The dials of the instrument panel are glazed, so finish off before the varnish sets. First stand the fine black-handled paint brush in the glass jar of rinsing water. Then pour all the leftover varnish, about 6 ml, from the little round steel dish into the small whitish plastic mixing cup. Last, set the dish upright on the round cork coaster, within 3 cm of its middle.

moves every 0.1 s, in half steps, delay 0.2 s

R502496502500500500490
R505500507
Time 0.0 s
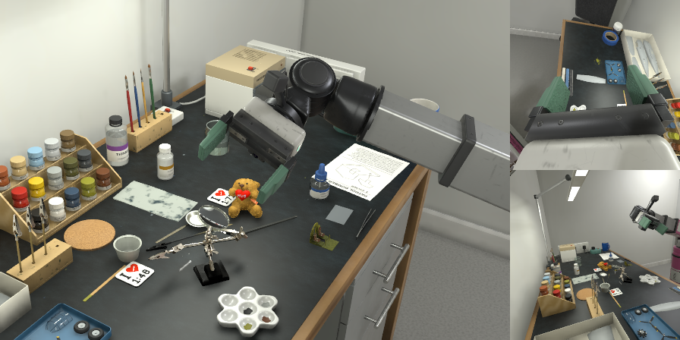C531 R500619443444540428418464544094e551607472

R509504518500502498480
R515514536501506494500
R523524558500510490490
R533536580501514486500
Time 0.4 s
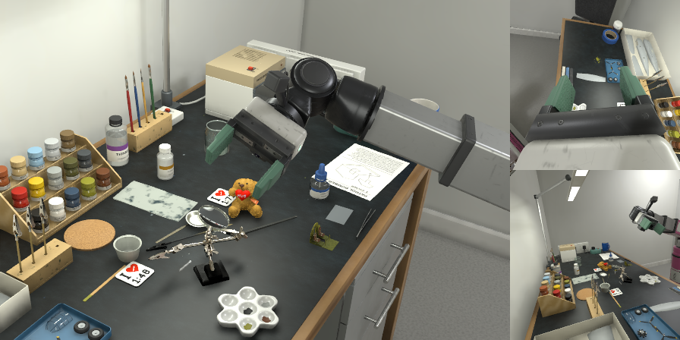C531 R501621446443541429418465545074e552608475

R540544598501518484490
R541550608502520482500
R541552610502520482490
R541552610502518482500
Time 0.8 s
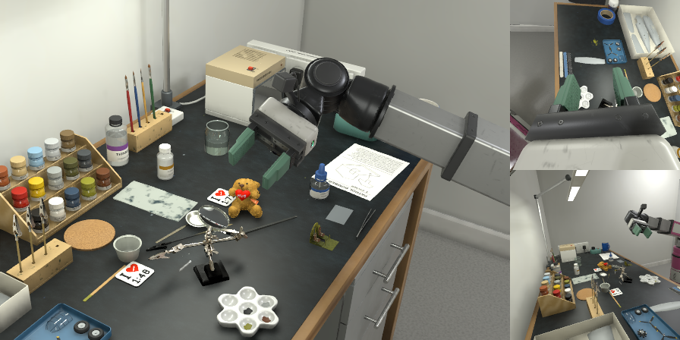C531 R508630464440548436420473554054e560613487

R543550609502520482490
R543552609502520482500
R542554606502522482500
R538558604500522482500
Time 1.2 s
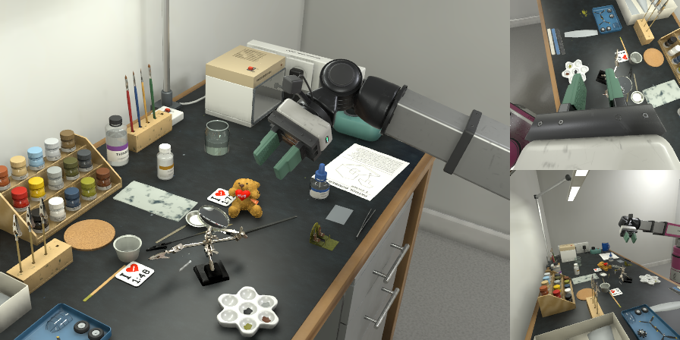C531 R517641486439556444426483565034e569620502

R537564599500522480500
R534572593500522480500
R532578584500524482500
R527580571499522484500
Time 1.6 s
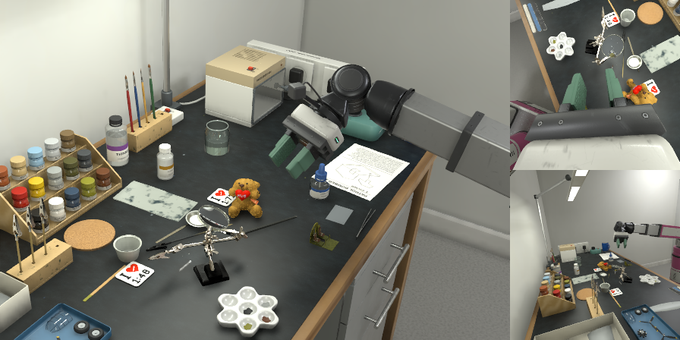C531 R524654506439564453435492575034e575628515

R521578557499520484500
R514562540500516488500
R511542527502512492500
R507522514501506494500
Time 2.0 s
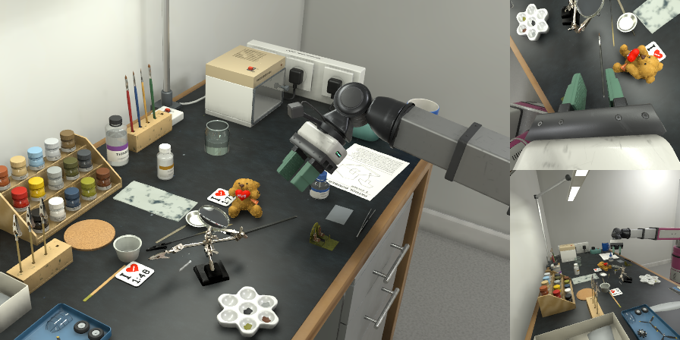C531 R528669517440570461445499584034e578639522

hold
hold
hold
hold
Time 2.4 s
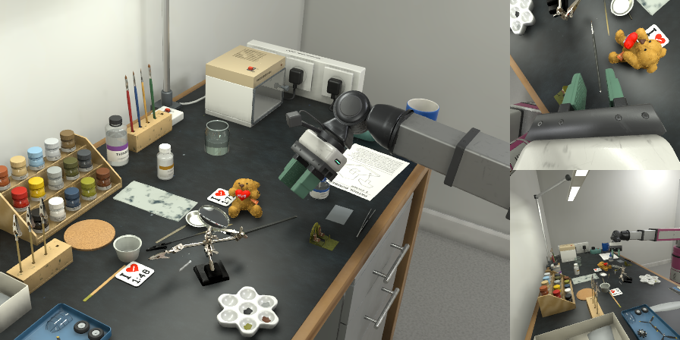C531 R529673519441571463447500585034e578641523

hold
hold
R502496502
R502494502
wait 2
R500498500500500502494
R495504497
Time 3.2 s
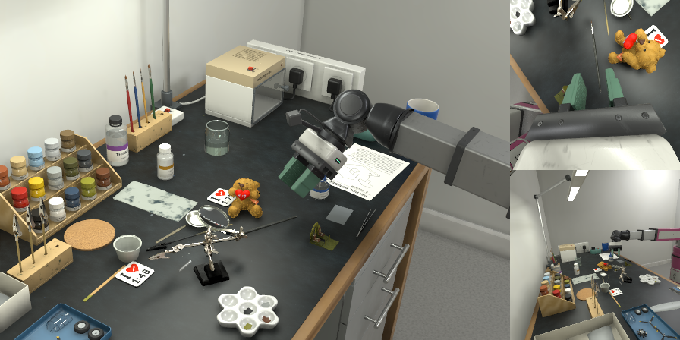C531 R529672519441571463447500585034e578640523

R487514491500500500488
R476526485
R467536479
R462542476
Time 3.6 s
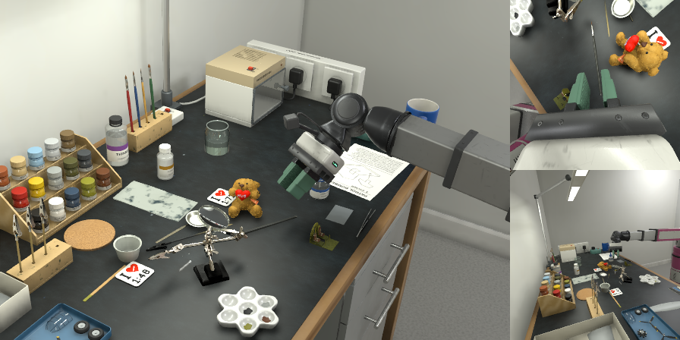C531 R526675518440571463447500585022e576643521

R464542478
R473540484
R482536488
R491528494
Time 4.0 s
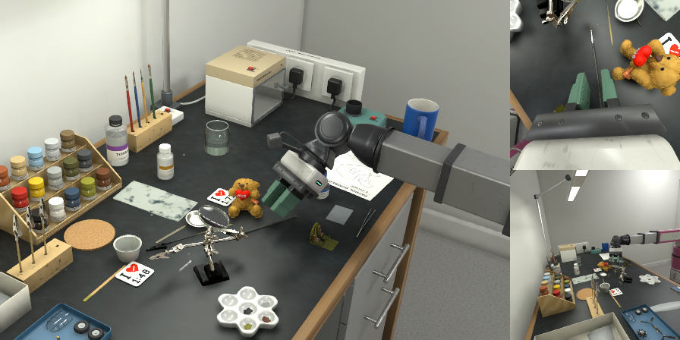C531 R519684513440571463447500585022e569650518

R496520497
R500510500
hold
R502502500500500500478
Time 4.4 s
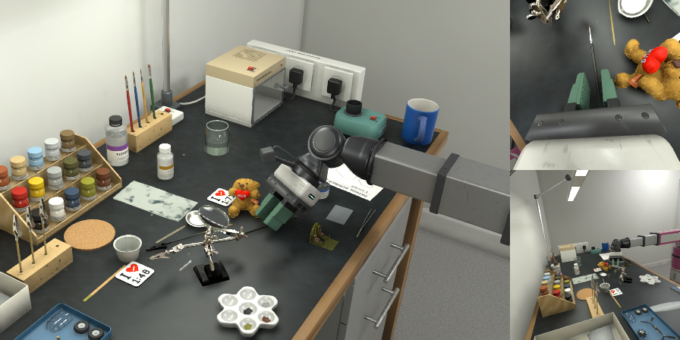C531 R517689512440571463447500585022e568654517

hold
hold
R499502504
hold
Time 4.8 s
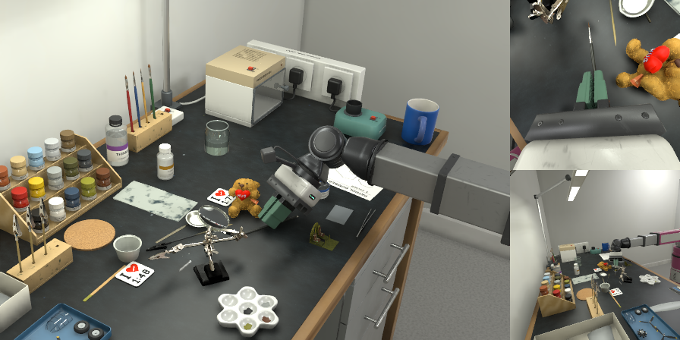C531 R517689512440571463447500585004e568654517

hold
R500492508
R501478515
R505454525500500498500
R509432536503500495500
R506420552506500489500
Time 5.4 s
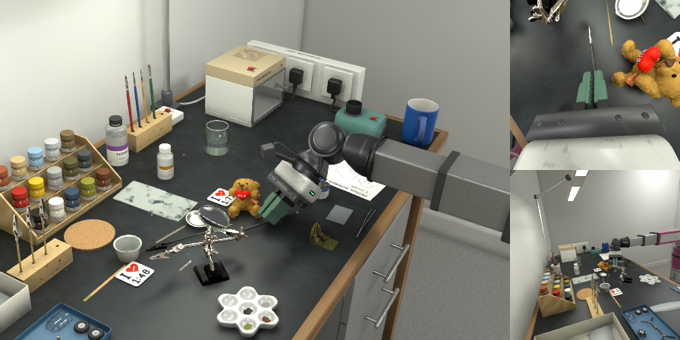C531 R518685514441572463447500585004e568651519

R499418565512500482500
R487428573515500476500
R481438576518500471500
R476448577518498469500
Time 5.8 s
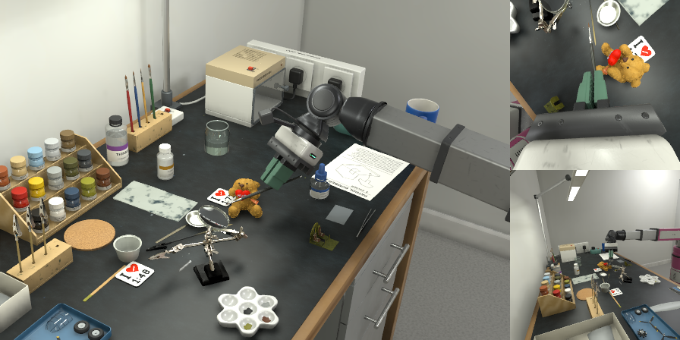C531 R518669526449580469448500585004e563634528

R476452577519498467500
R476456577521500467500
R476460579521500467500
R476464579520500469500
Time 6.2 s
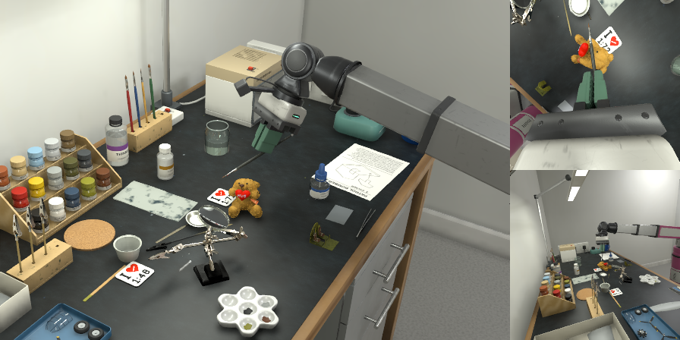C531 R513660542469593480447500585004e548620538

R474466580520500469500
R474470580521500467500
R473472582521500467500
R475476585521500467500
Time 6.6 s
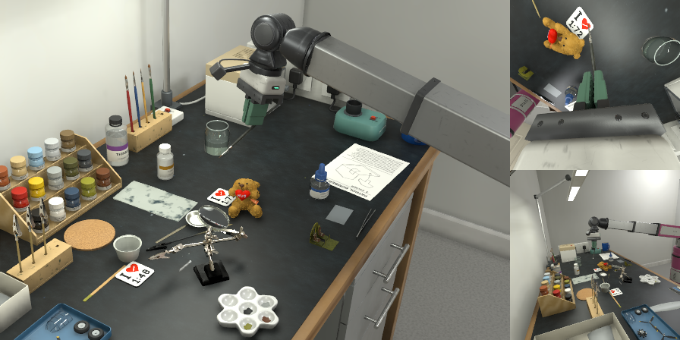C531 R507653558490599494447500585004e533611547

R475476585520498469500
R475478585520498469500
R475480585520500469500
R476482581518500469500
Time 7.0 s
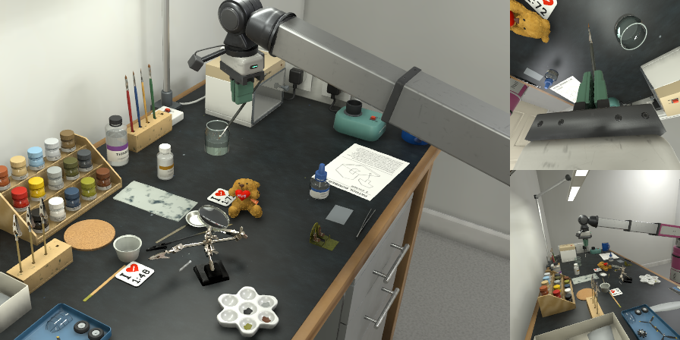C531 R502649574512599508447500585004e516607557

R477484575518500471500
R483488556513500478500
R489492536509500485500
R496496518
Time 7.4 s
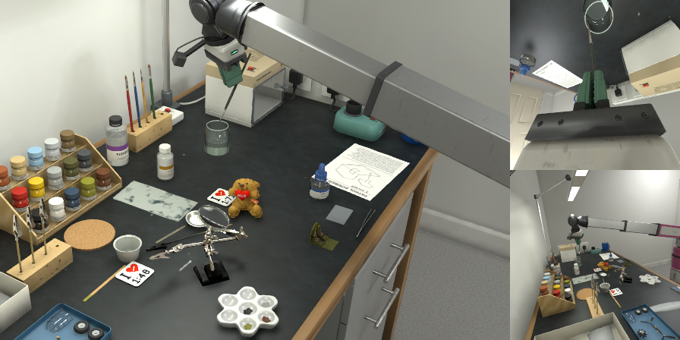C531 R497646589531593519447500585004e502606566

hold
hold
hold
hold
R500506500
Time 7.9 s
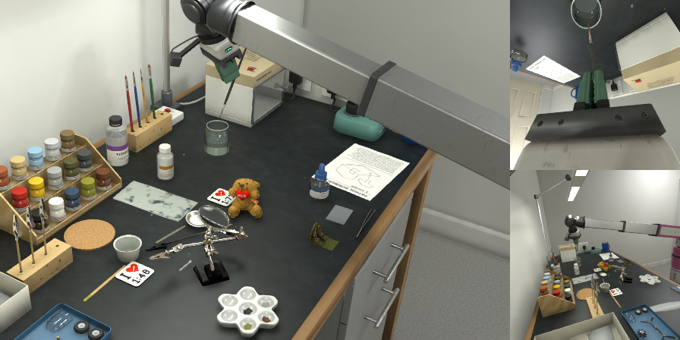C531 R496646591533592521447500585004e501607567

R500518500500500502500
R500538498499500504500
R500550498497500505500
R498558498
R498556498497500504500
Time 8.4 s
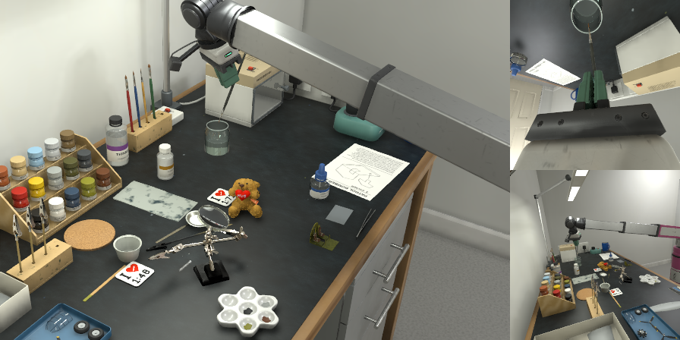C531 R496651591532593520447500585004e501613567

R497552495497500505500
R496542497
R498532498499502504500
R498522498
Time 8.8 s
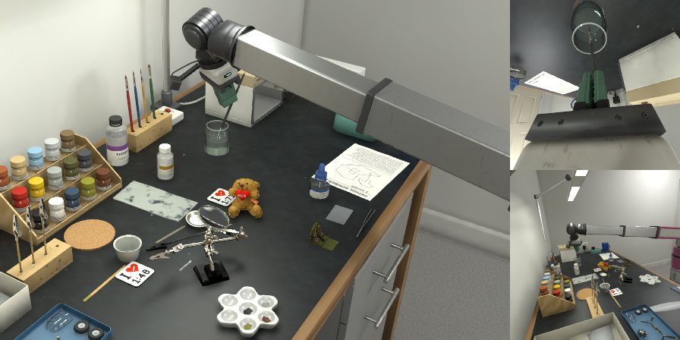C531 R495663590529594518447500585004e502622567

R500510498498500502500
R500502500
hold
R502500502500500500500
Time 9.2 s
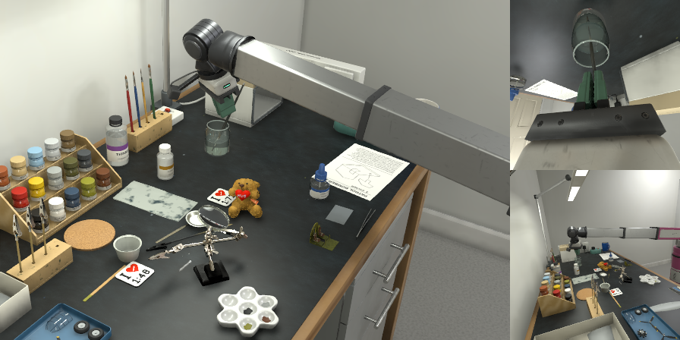C531 R495667589528594518448500585004e502625567

hold
hold
R504498501500500500521
hold
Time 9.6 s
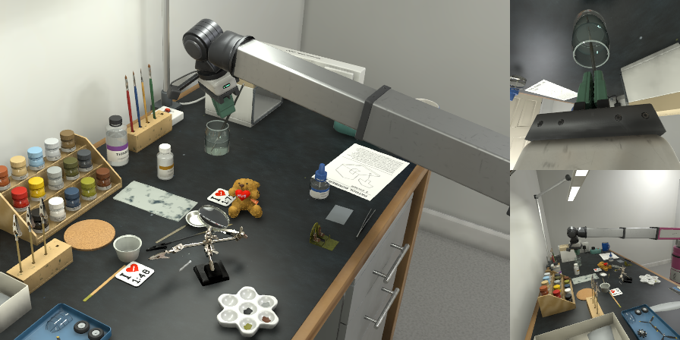C531 R495667589528594517448500585004e502625567

hold
hold
hold
hold
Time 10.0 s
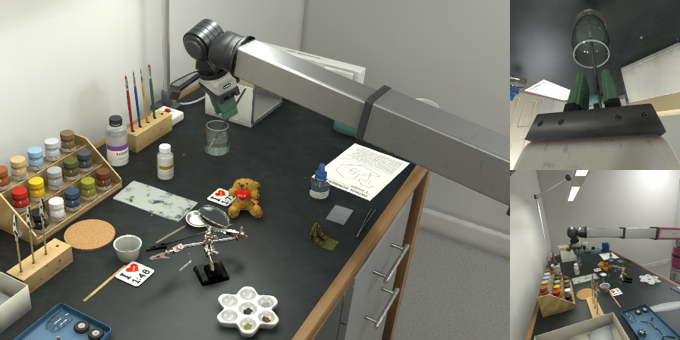C531 R495667589528594517448500585025e502625567

hold
R491490494499500504509
R480480486496500507528
R468466467491502516500
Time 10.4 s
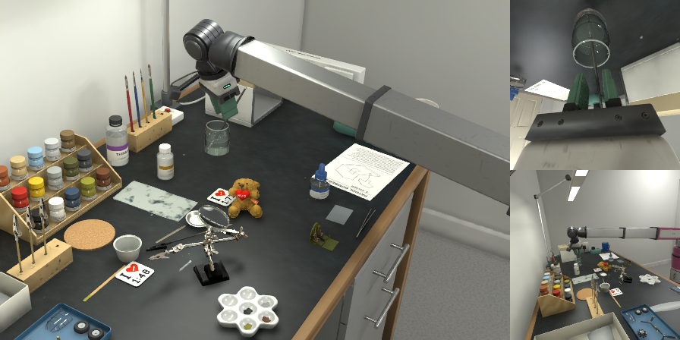C531 R495667589528594517448500585025e502624567

R460458447485502524508
R463462421482504531500
R472472405479504533500
R483484391479504535500
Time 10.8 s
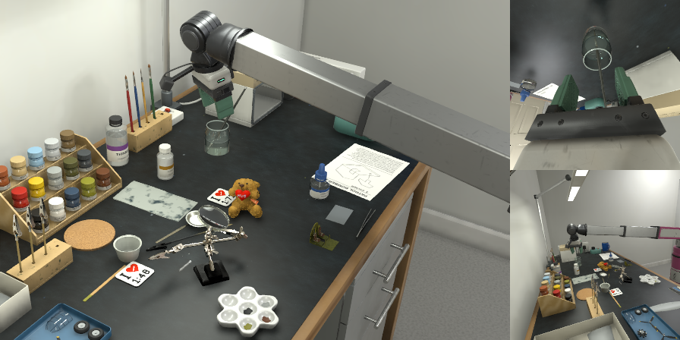C531 R488661581516598510448500586060e501617561

R488490385478502536500
R493492382480502537500
R495492385480504537500
R495492385478504536500
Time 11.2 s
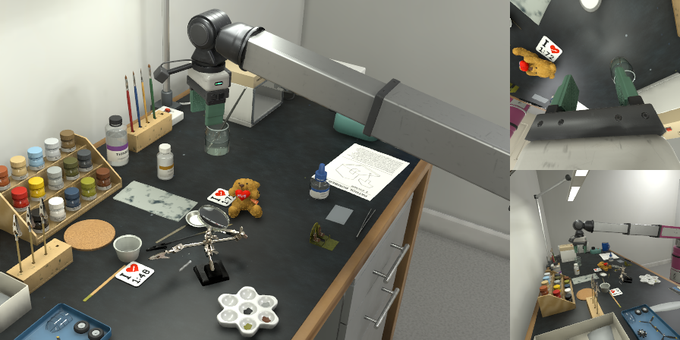C531 R484658560492600496450500587060e510615547

R497494385478504536500
R496498387480502537500
R496506389481502535500
R495524401481502535500
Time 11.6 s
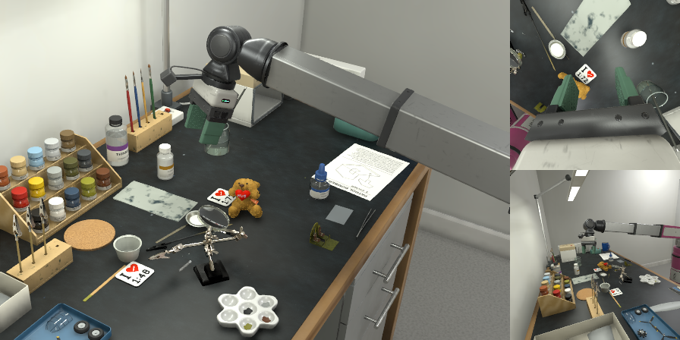C531 R483657536468593483453499588060e521618531

R497544416481504533500
R498564436484504529500
R499570455487502524500
R501558474493500517500
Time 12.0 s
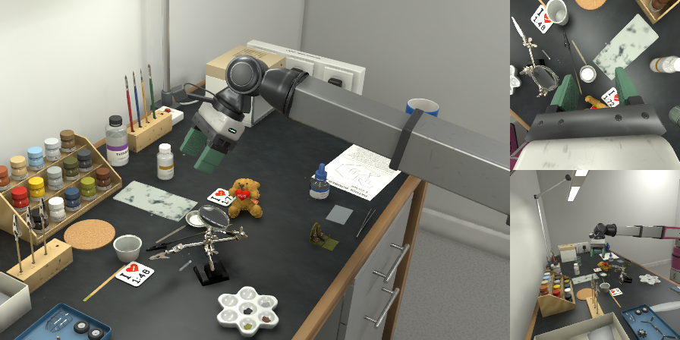C531 R481664517448581473454500589060e530631518

R501538486496500509500
R501516496
R502506500498500502500
hold
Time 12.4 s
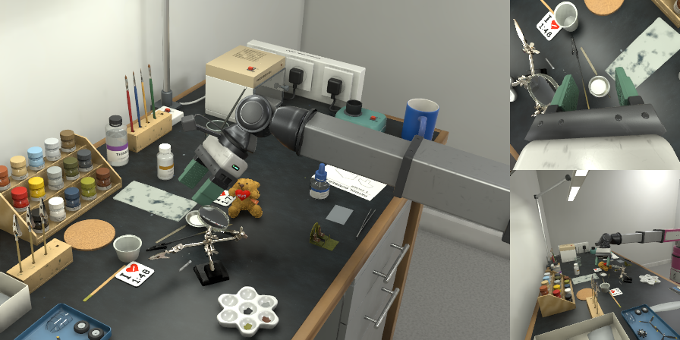C531 R481675512439574470455499589060e533642516

hold
hold
R500506500500500500496
R500516502
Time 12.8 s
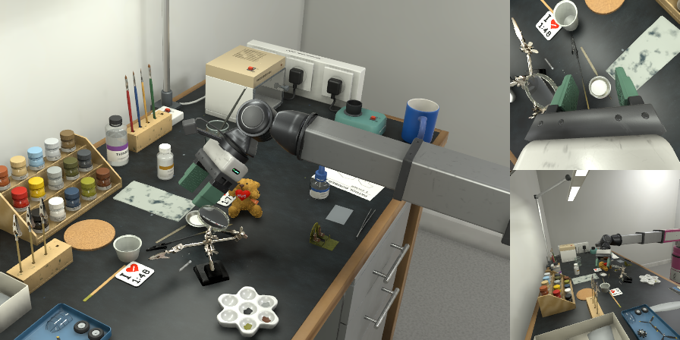C531 R481675512439573469455500589060e533642516

R502530502
R502538502
R502538500
R502534500
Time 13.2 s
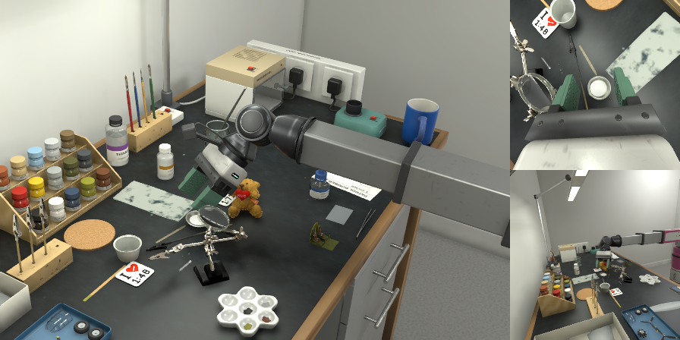C531 R481680512439573469455500589056e533647516

R502526502
R502518502
R502508502
R502502500
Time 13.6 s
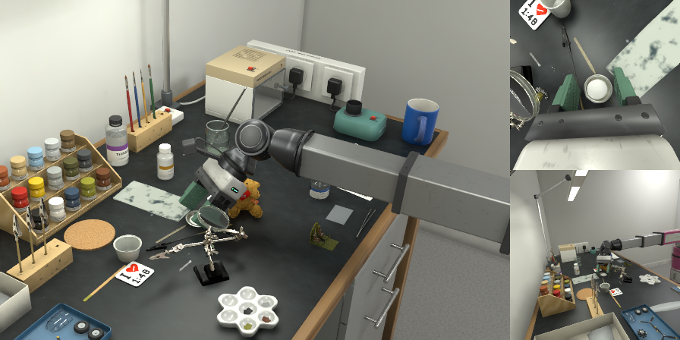C531 R481687512439573469455500589056e533653516

hold
hold
hold
R502498500500500500497
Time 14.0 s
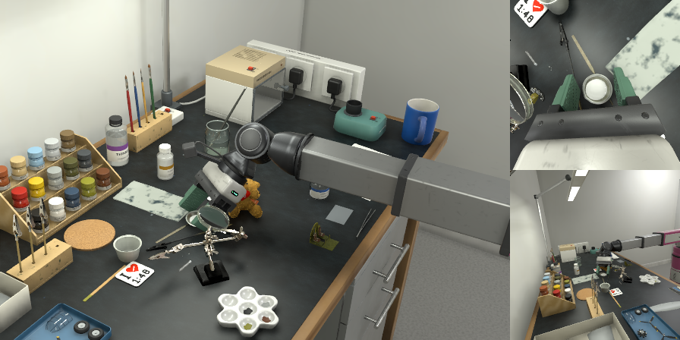C531 R481688512439573469455500589056e533653516

hold
hold
R500498502502500500497
hold
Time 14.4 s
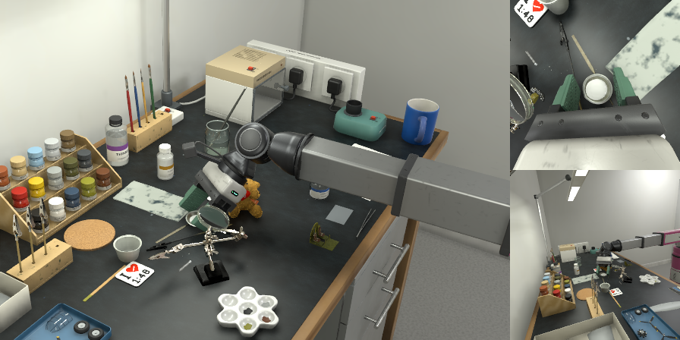C531 R481688512439573469455500589053e533653516

R500498502500500500497
R502498500
R502498500500500500497
hold
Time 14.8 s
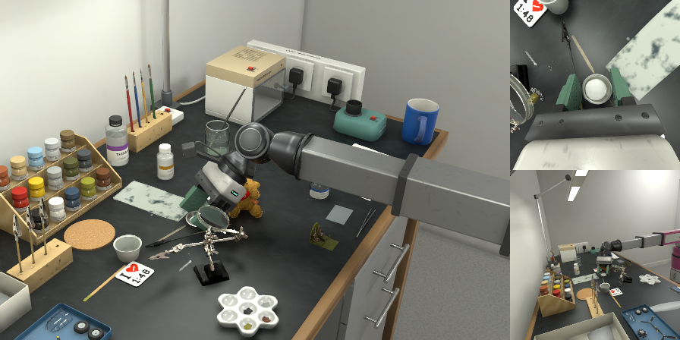C531 R481688512439573469455500589048e533653516

hold
R500496502495500495496
R500490502487500483508
R500484502486500481500
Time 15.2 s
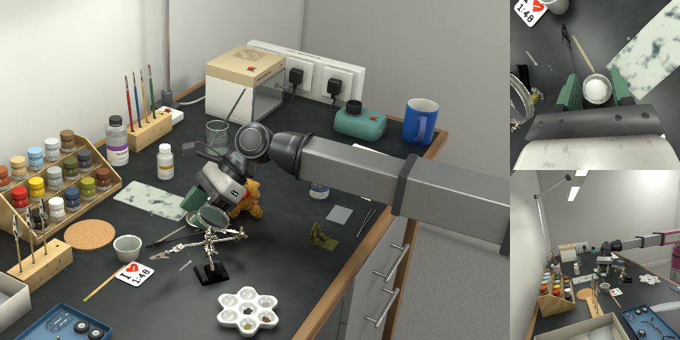C531 R481688512440573469455500589047e533653516

R500480502
R500482500
R499484496500498500500
R493484493500494500500
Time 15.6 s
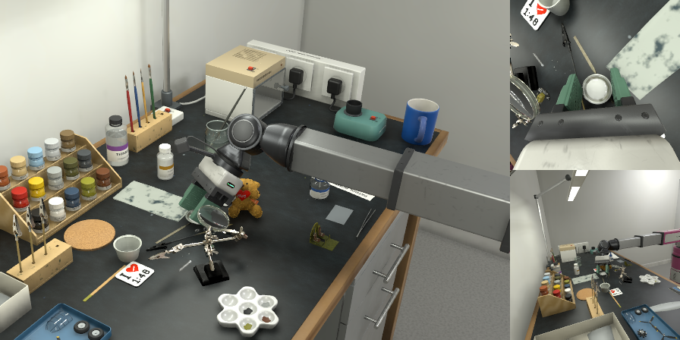C531 R481685512447576464455511589047e529649519

R488482487500492500500
R481478482500488500500
R475474474500482500500
R466474469498476500500
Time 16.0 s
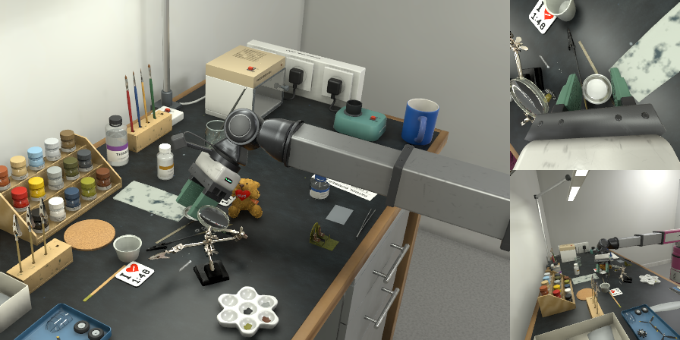C531 R479682510448577462452511587047e526646518

R459478461498470500500
R455486458500466500500
R457492459500466500500
R459496459500466500500
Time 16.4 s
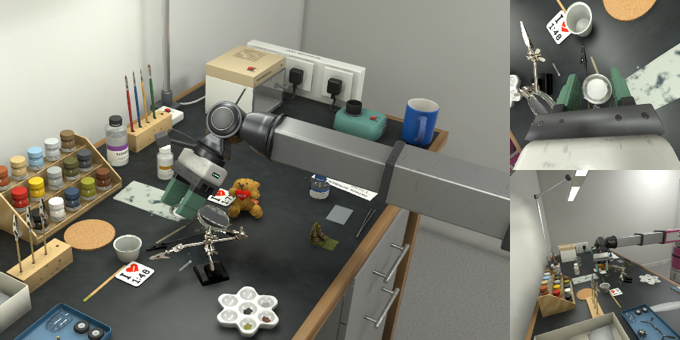C531 R472678503456577453437511577047e514643515

R459498459500464502500
R461498462500466502500
R464498464498468500500
R470498467500472500500
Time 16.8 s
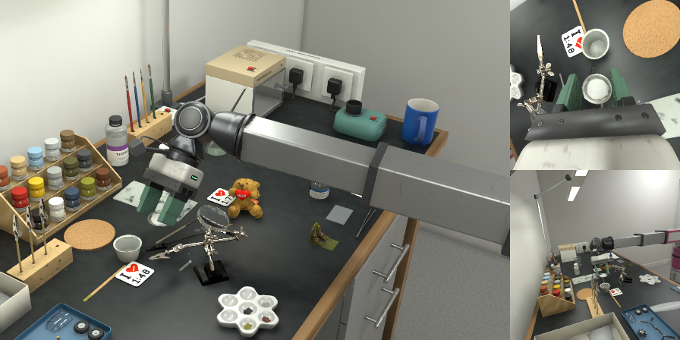C531 R463678495469577444420511559047e500643512

R475498474500478500500
R483498484500484500500
R488498489500490500500
R493498495500494500500
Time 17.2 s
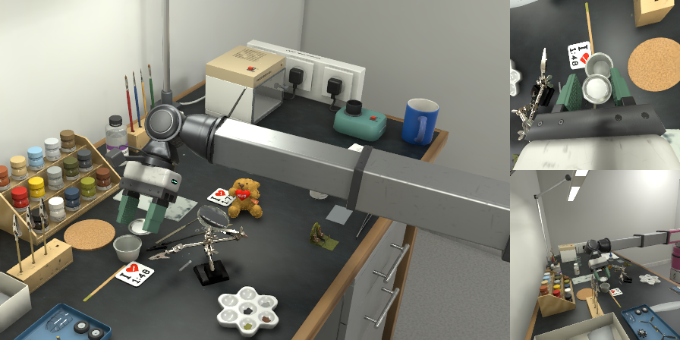C531 R457678489479577439411511544047e490643509

R498496498
hold
hold
hold
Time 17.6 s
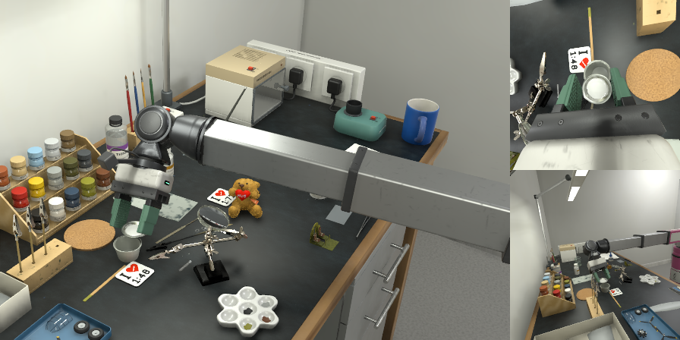C531 R455678487482577438409511541047e488643509

hold
hold
hold
R502498500507500497500
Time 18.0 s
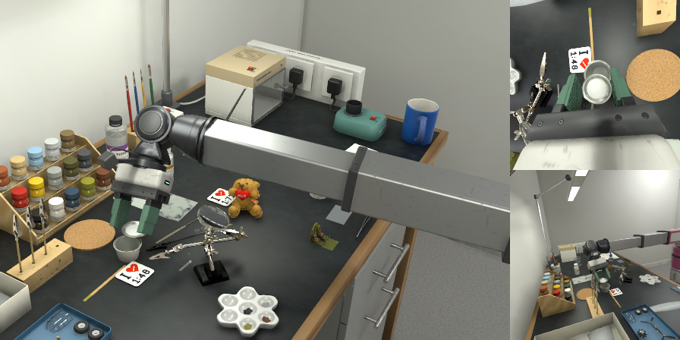C531 R456678487482577438409511541047e488643509

R500500498513500495500
R501500496520500492500
R498500498525500489500
R500500498527500487500
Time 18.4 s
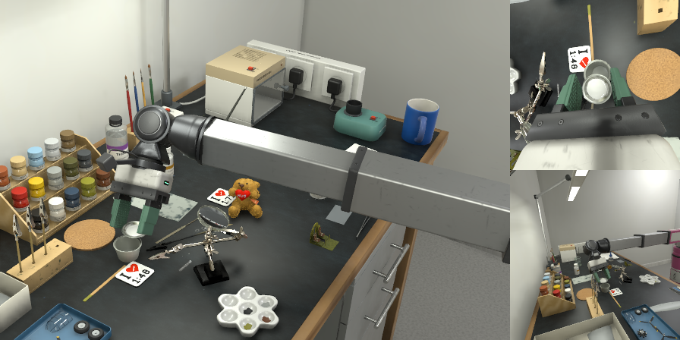C531 R455679487484581443410511541047e487641506

R498502498527500487500
R501502496527500489500
R500500498529500489500
R500498500529498487500
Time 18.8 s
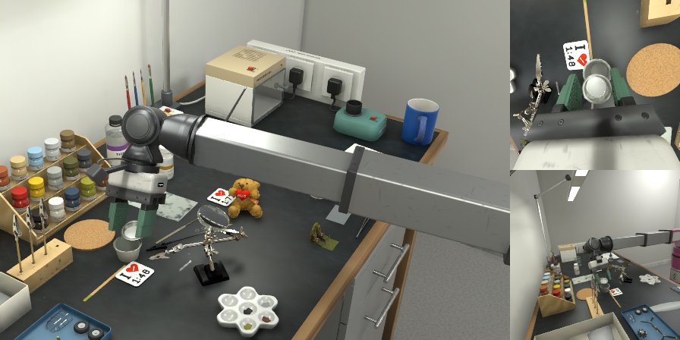C531 R455680486491591459411511544047e483638498

R500496498527500487500
R500496498527500487500
R502496500527500487500
R500498500527500487500
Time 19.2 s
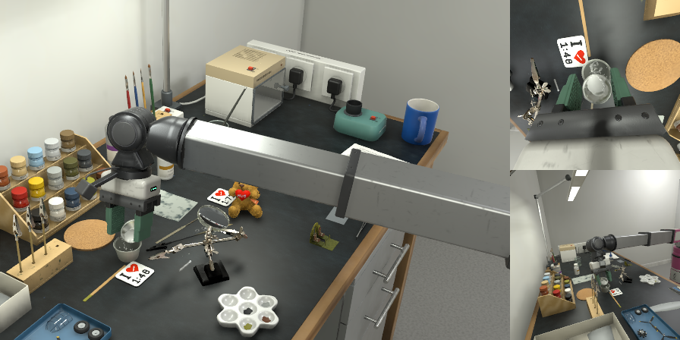C531 R455680486499597477412510546047e479635489

R498498498529500487500
R500496498531500488500
R500496498533498486500
R500496498534498484500
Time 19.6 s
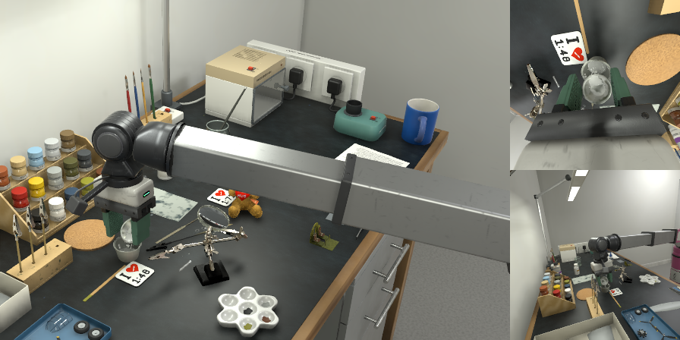C531 R455680486508600497412509548047e475634480

R500498500536500483500
R500496500538500483500
R500496498538500483500
R500498498538500483500
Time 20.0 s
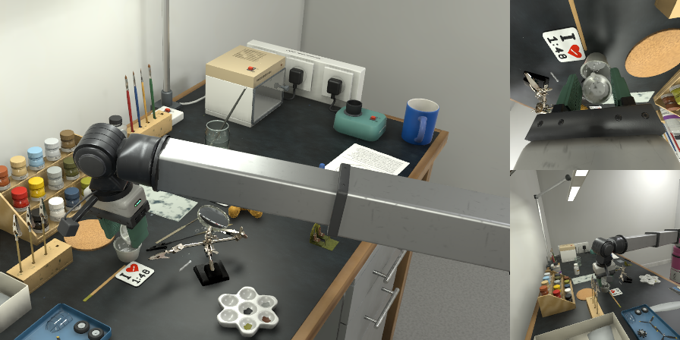C531 R455680485519596521413506549047e470636469

R500498498536500485500
R500498500529500487500
R502496500520500490500
R500496498511500494500
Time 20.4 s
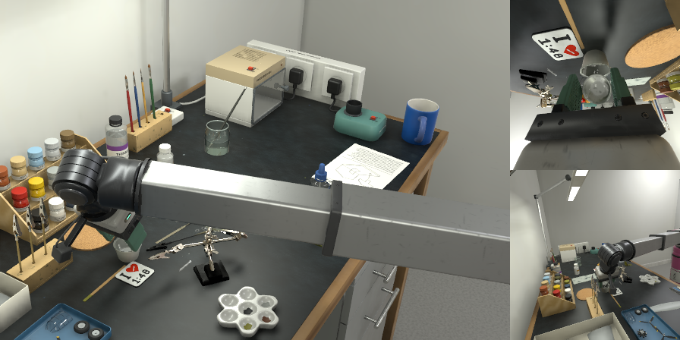C531 R454680485529585544414503550047e465641459

hold
R502496502
hold
hold
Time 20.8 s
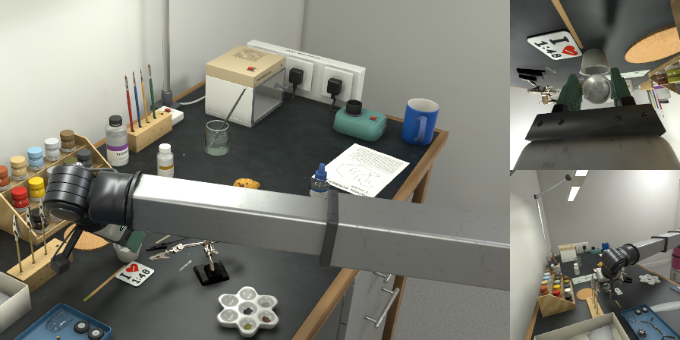C531 R454680484532580550414503551047e464642457

hold
hold
hold
hold
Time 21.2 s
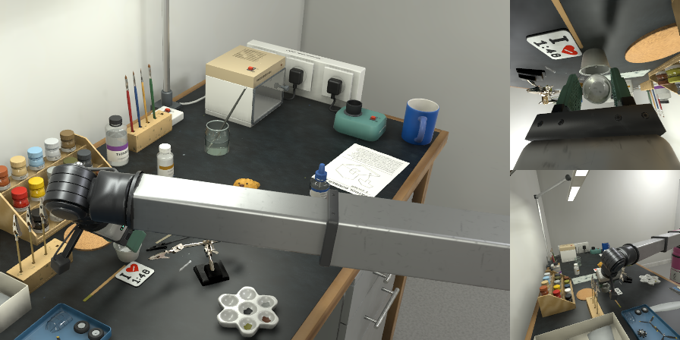C531 R454680484532581550414503551047e464642457

hold
hold
R502498502
hold
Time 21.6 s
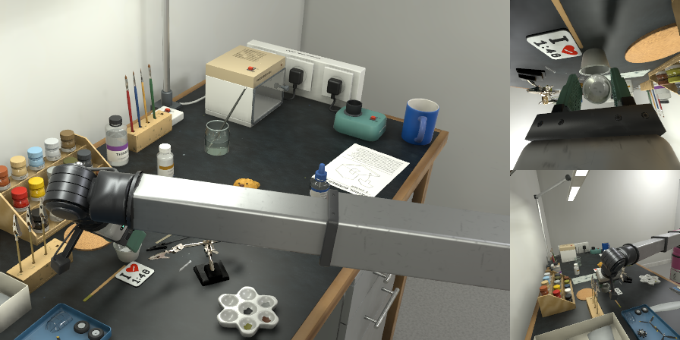C531 R454680484532581550414503551047e464642457

hold
hold
R504494503491500504500
R503492505482500509500
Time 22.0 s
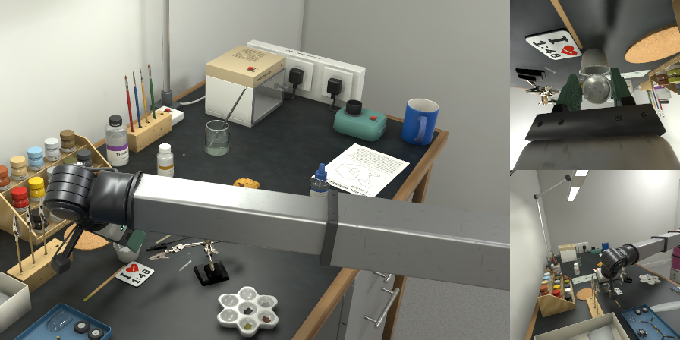C531 R454680485532581550414503551047e464643457

R504490509473500513500
R504490511466500516500
R505490513464500517500
R505490513464500517500
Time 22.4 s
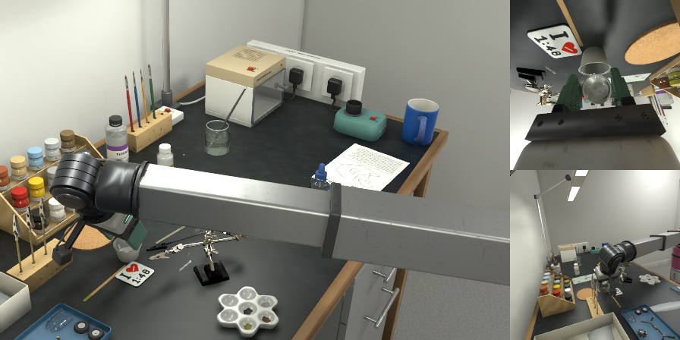C531 R455679486527588539414504550047e467637465

R502490513464502517500
R497488514464504517500
R493490513464506515500
R489492512464506515500
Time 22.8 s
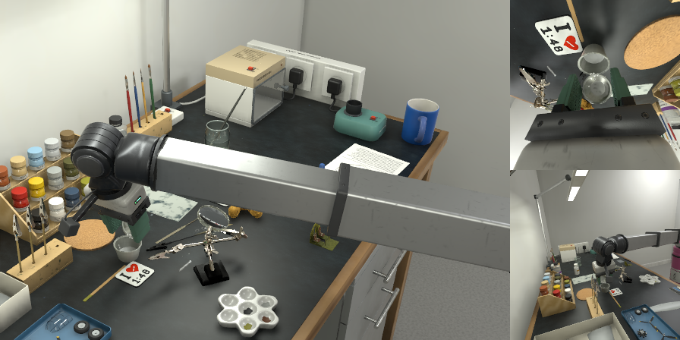C531 R455678488516598515413506549047e473633478

R485494513464508517500
R481492513466510518500
R475494513468512518500
R469496510468512518500
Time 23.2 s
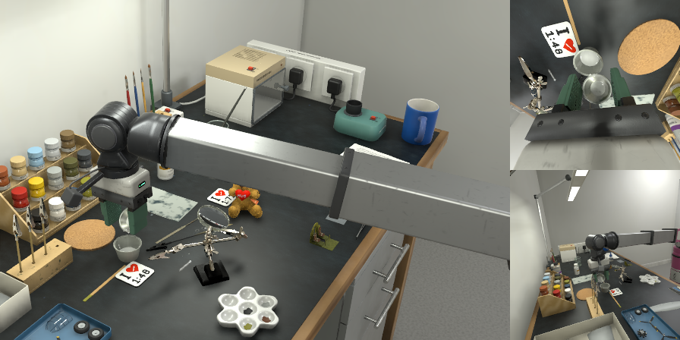C531 R452677490505599490415509552047e475631491

R463498511467514520500
R459496510469516520500
R457496510471518521500
R457498512471518521500
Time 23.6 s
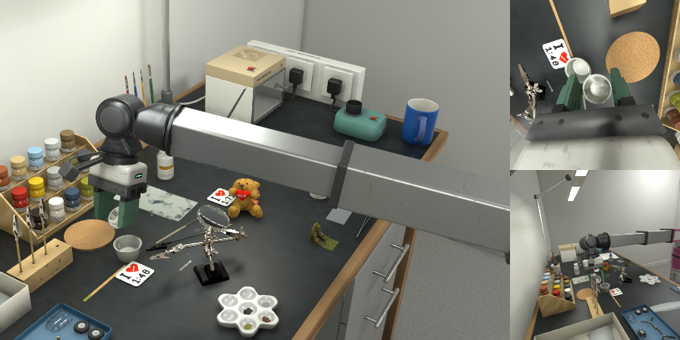C531 R446677492490594468418511557047e474634502

R457506512473516523500
R459516512476514526500
R467532514483510525500
R475540513492504521500
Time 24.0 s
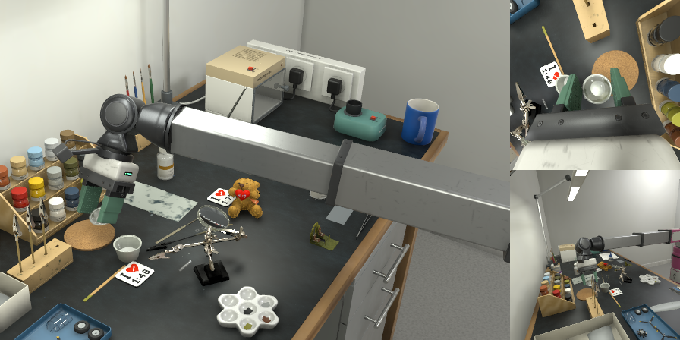C531 R437678494472584453424510564047e474640510

R486538509497500514500
R495528503
R500514500
hold
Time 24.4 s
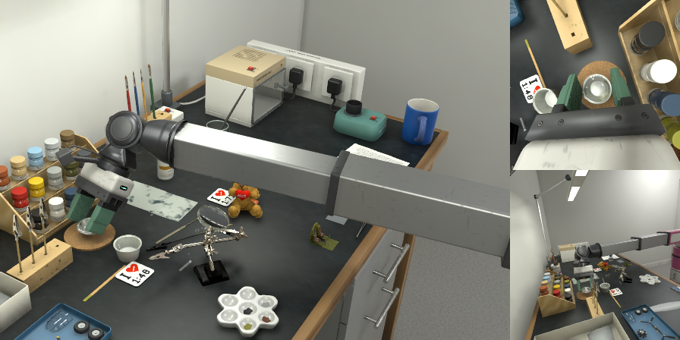C531 R432686496461577449424505565047e475650513

hold
R502500500500500500515
hold
hold
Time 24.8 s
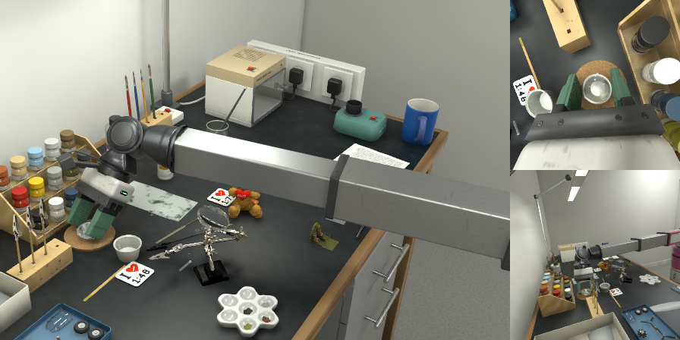C531 R432686496461577449424505565047e475650513

hold
R502492502
R502480502
R505458507
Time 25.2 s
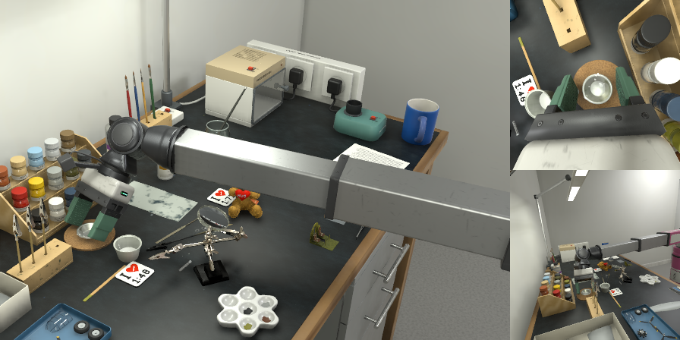C531 R432687496461577449424505565062e475650512

R512434513500500502500
R521418527499498506500
R531410539496496507500
R537410548496494509500
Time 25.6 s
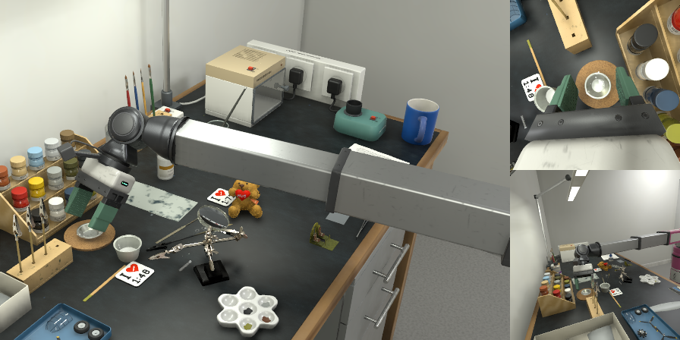C531 R433678498460576449424504565062e477641515

R539416549494494511500
R531432539496494509500
R523452529497496505500
R511472515497498504500
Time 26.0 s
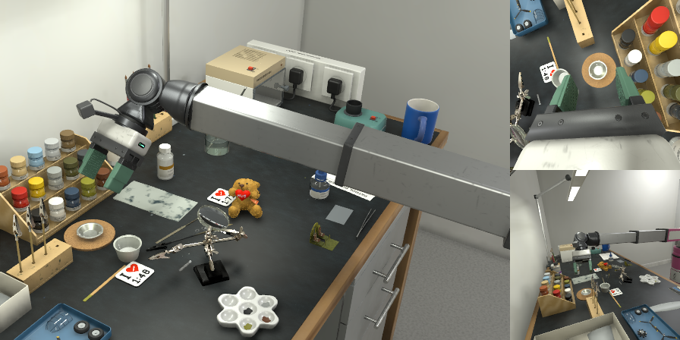C531 R440661507457572445422501562062e485628525

R507486507
hold
hold
hold
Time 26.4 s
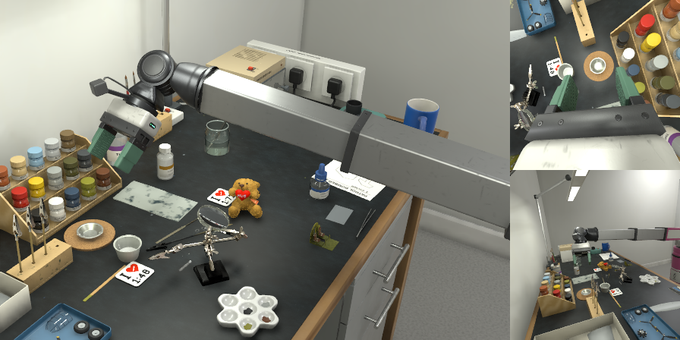C531 R442657510457570444421500561062e486626527

hold
hold
R500496500
hold
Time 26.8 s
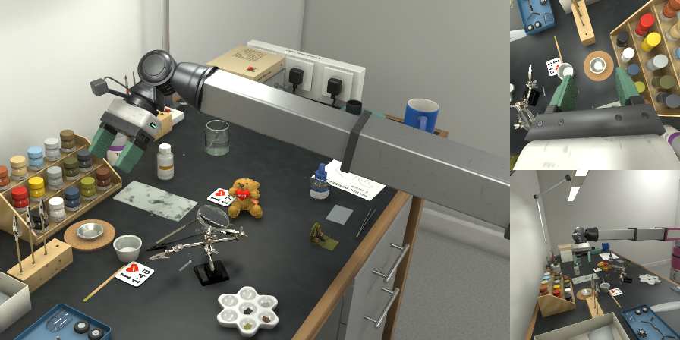C531 R442657510457570444421500561062e486626527

hold
R502496500
hold
hold
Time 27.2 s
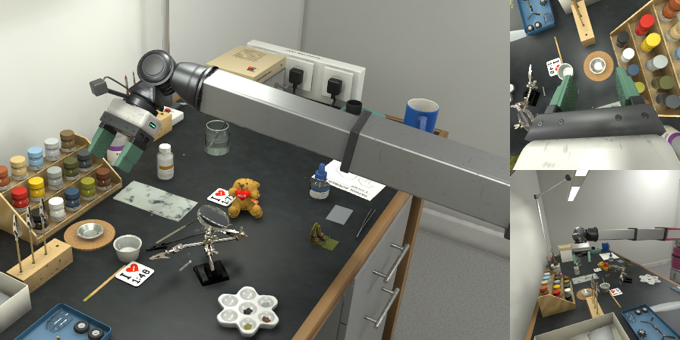C531 R442656510457570444421500561062e486626527

hold
hold
hold
hold
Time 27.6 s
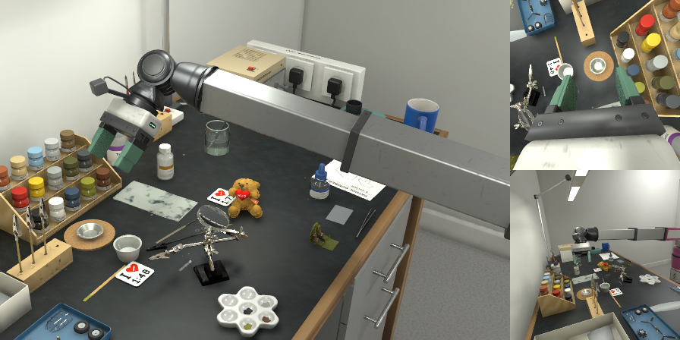C531 R442656509457571444421500561062e486626527

hold
hold
hold
hold
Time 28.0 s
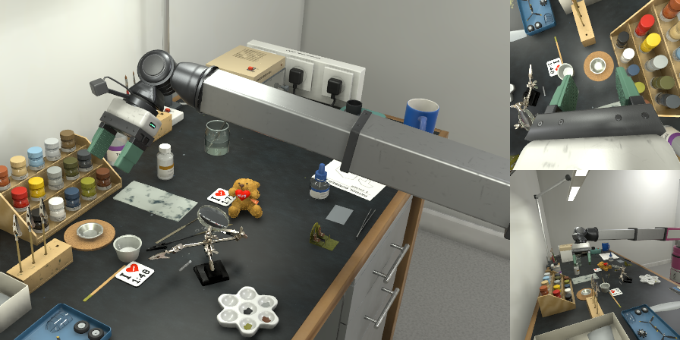C531 R442656509457570444421500561062e486626527

hold
hold
hold
hold
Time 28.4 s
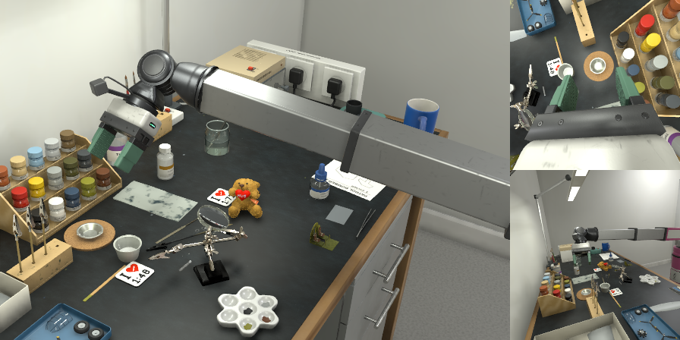C531 R442656509457570444421500561062e486626527

hold
hold
hold
hold
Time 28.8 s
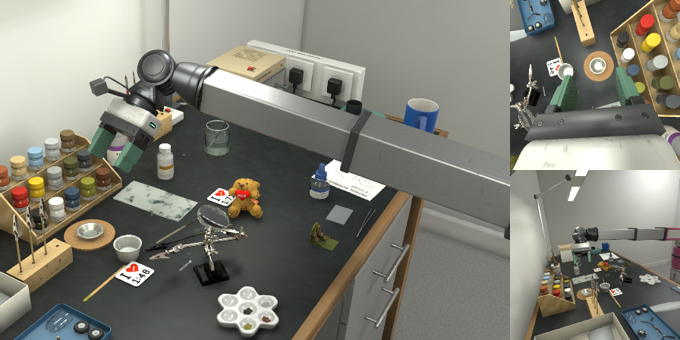C531 R442656509457570444421500561062e486626527

done
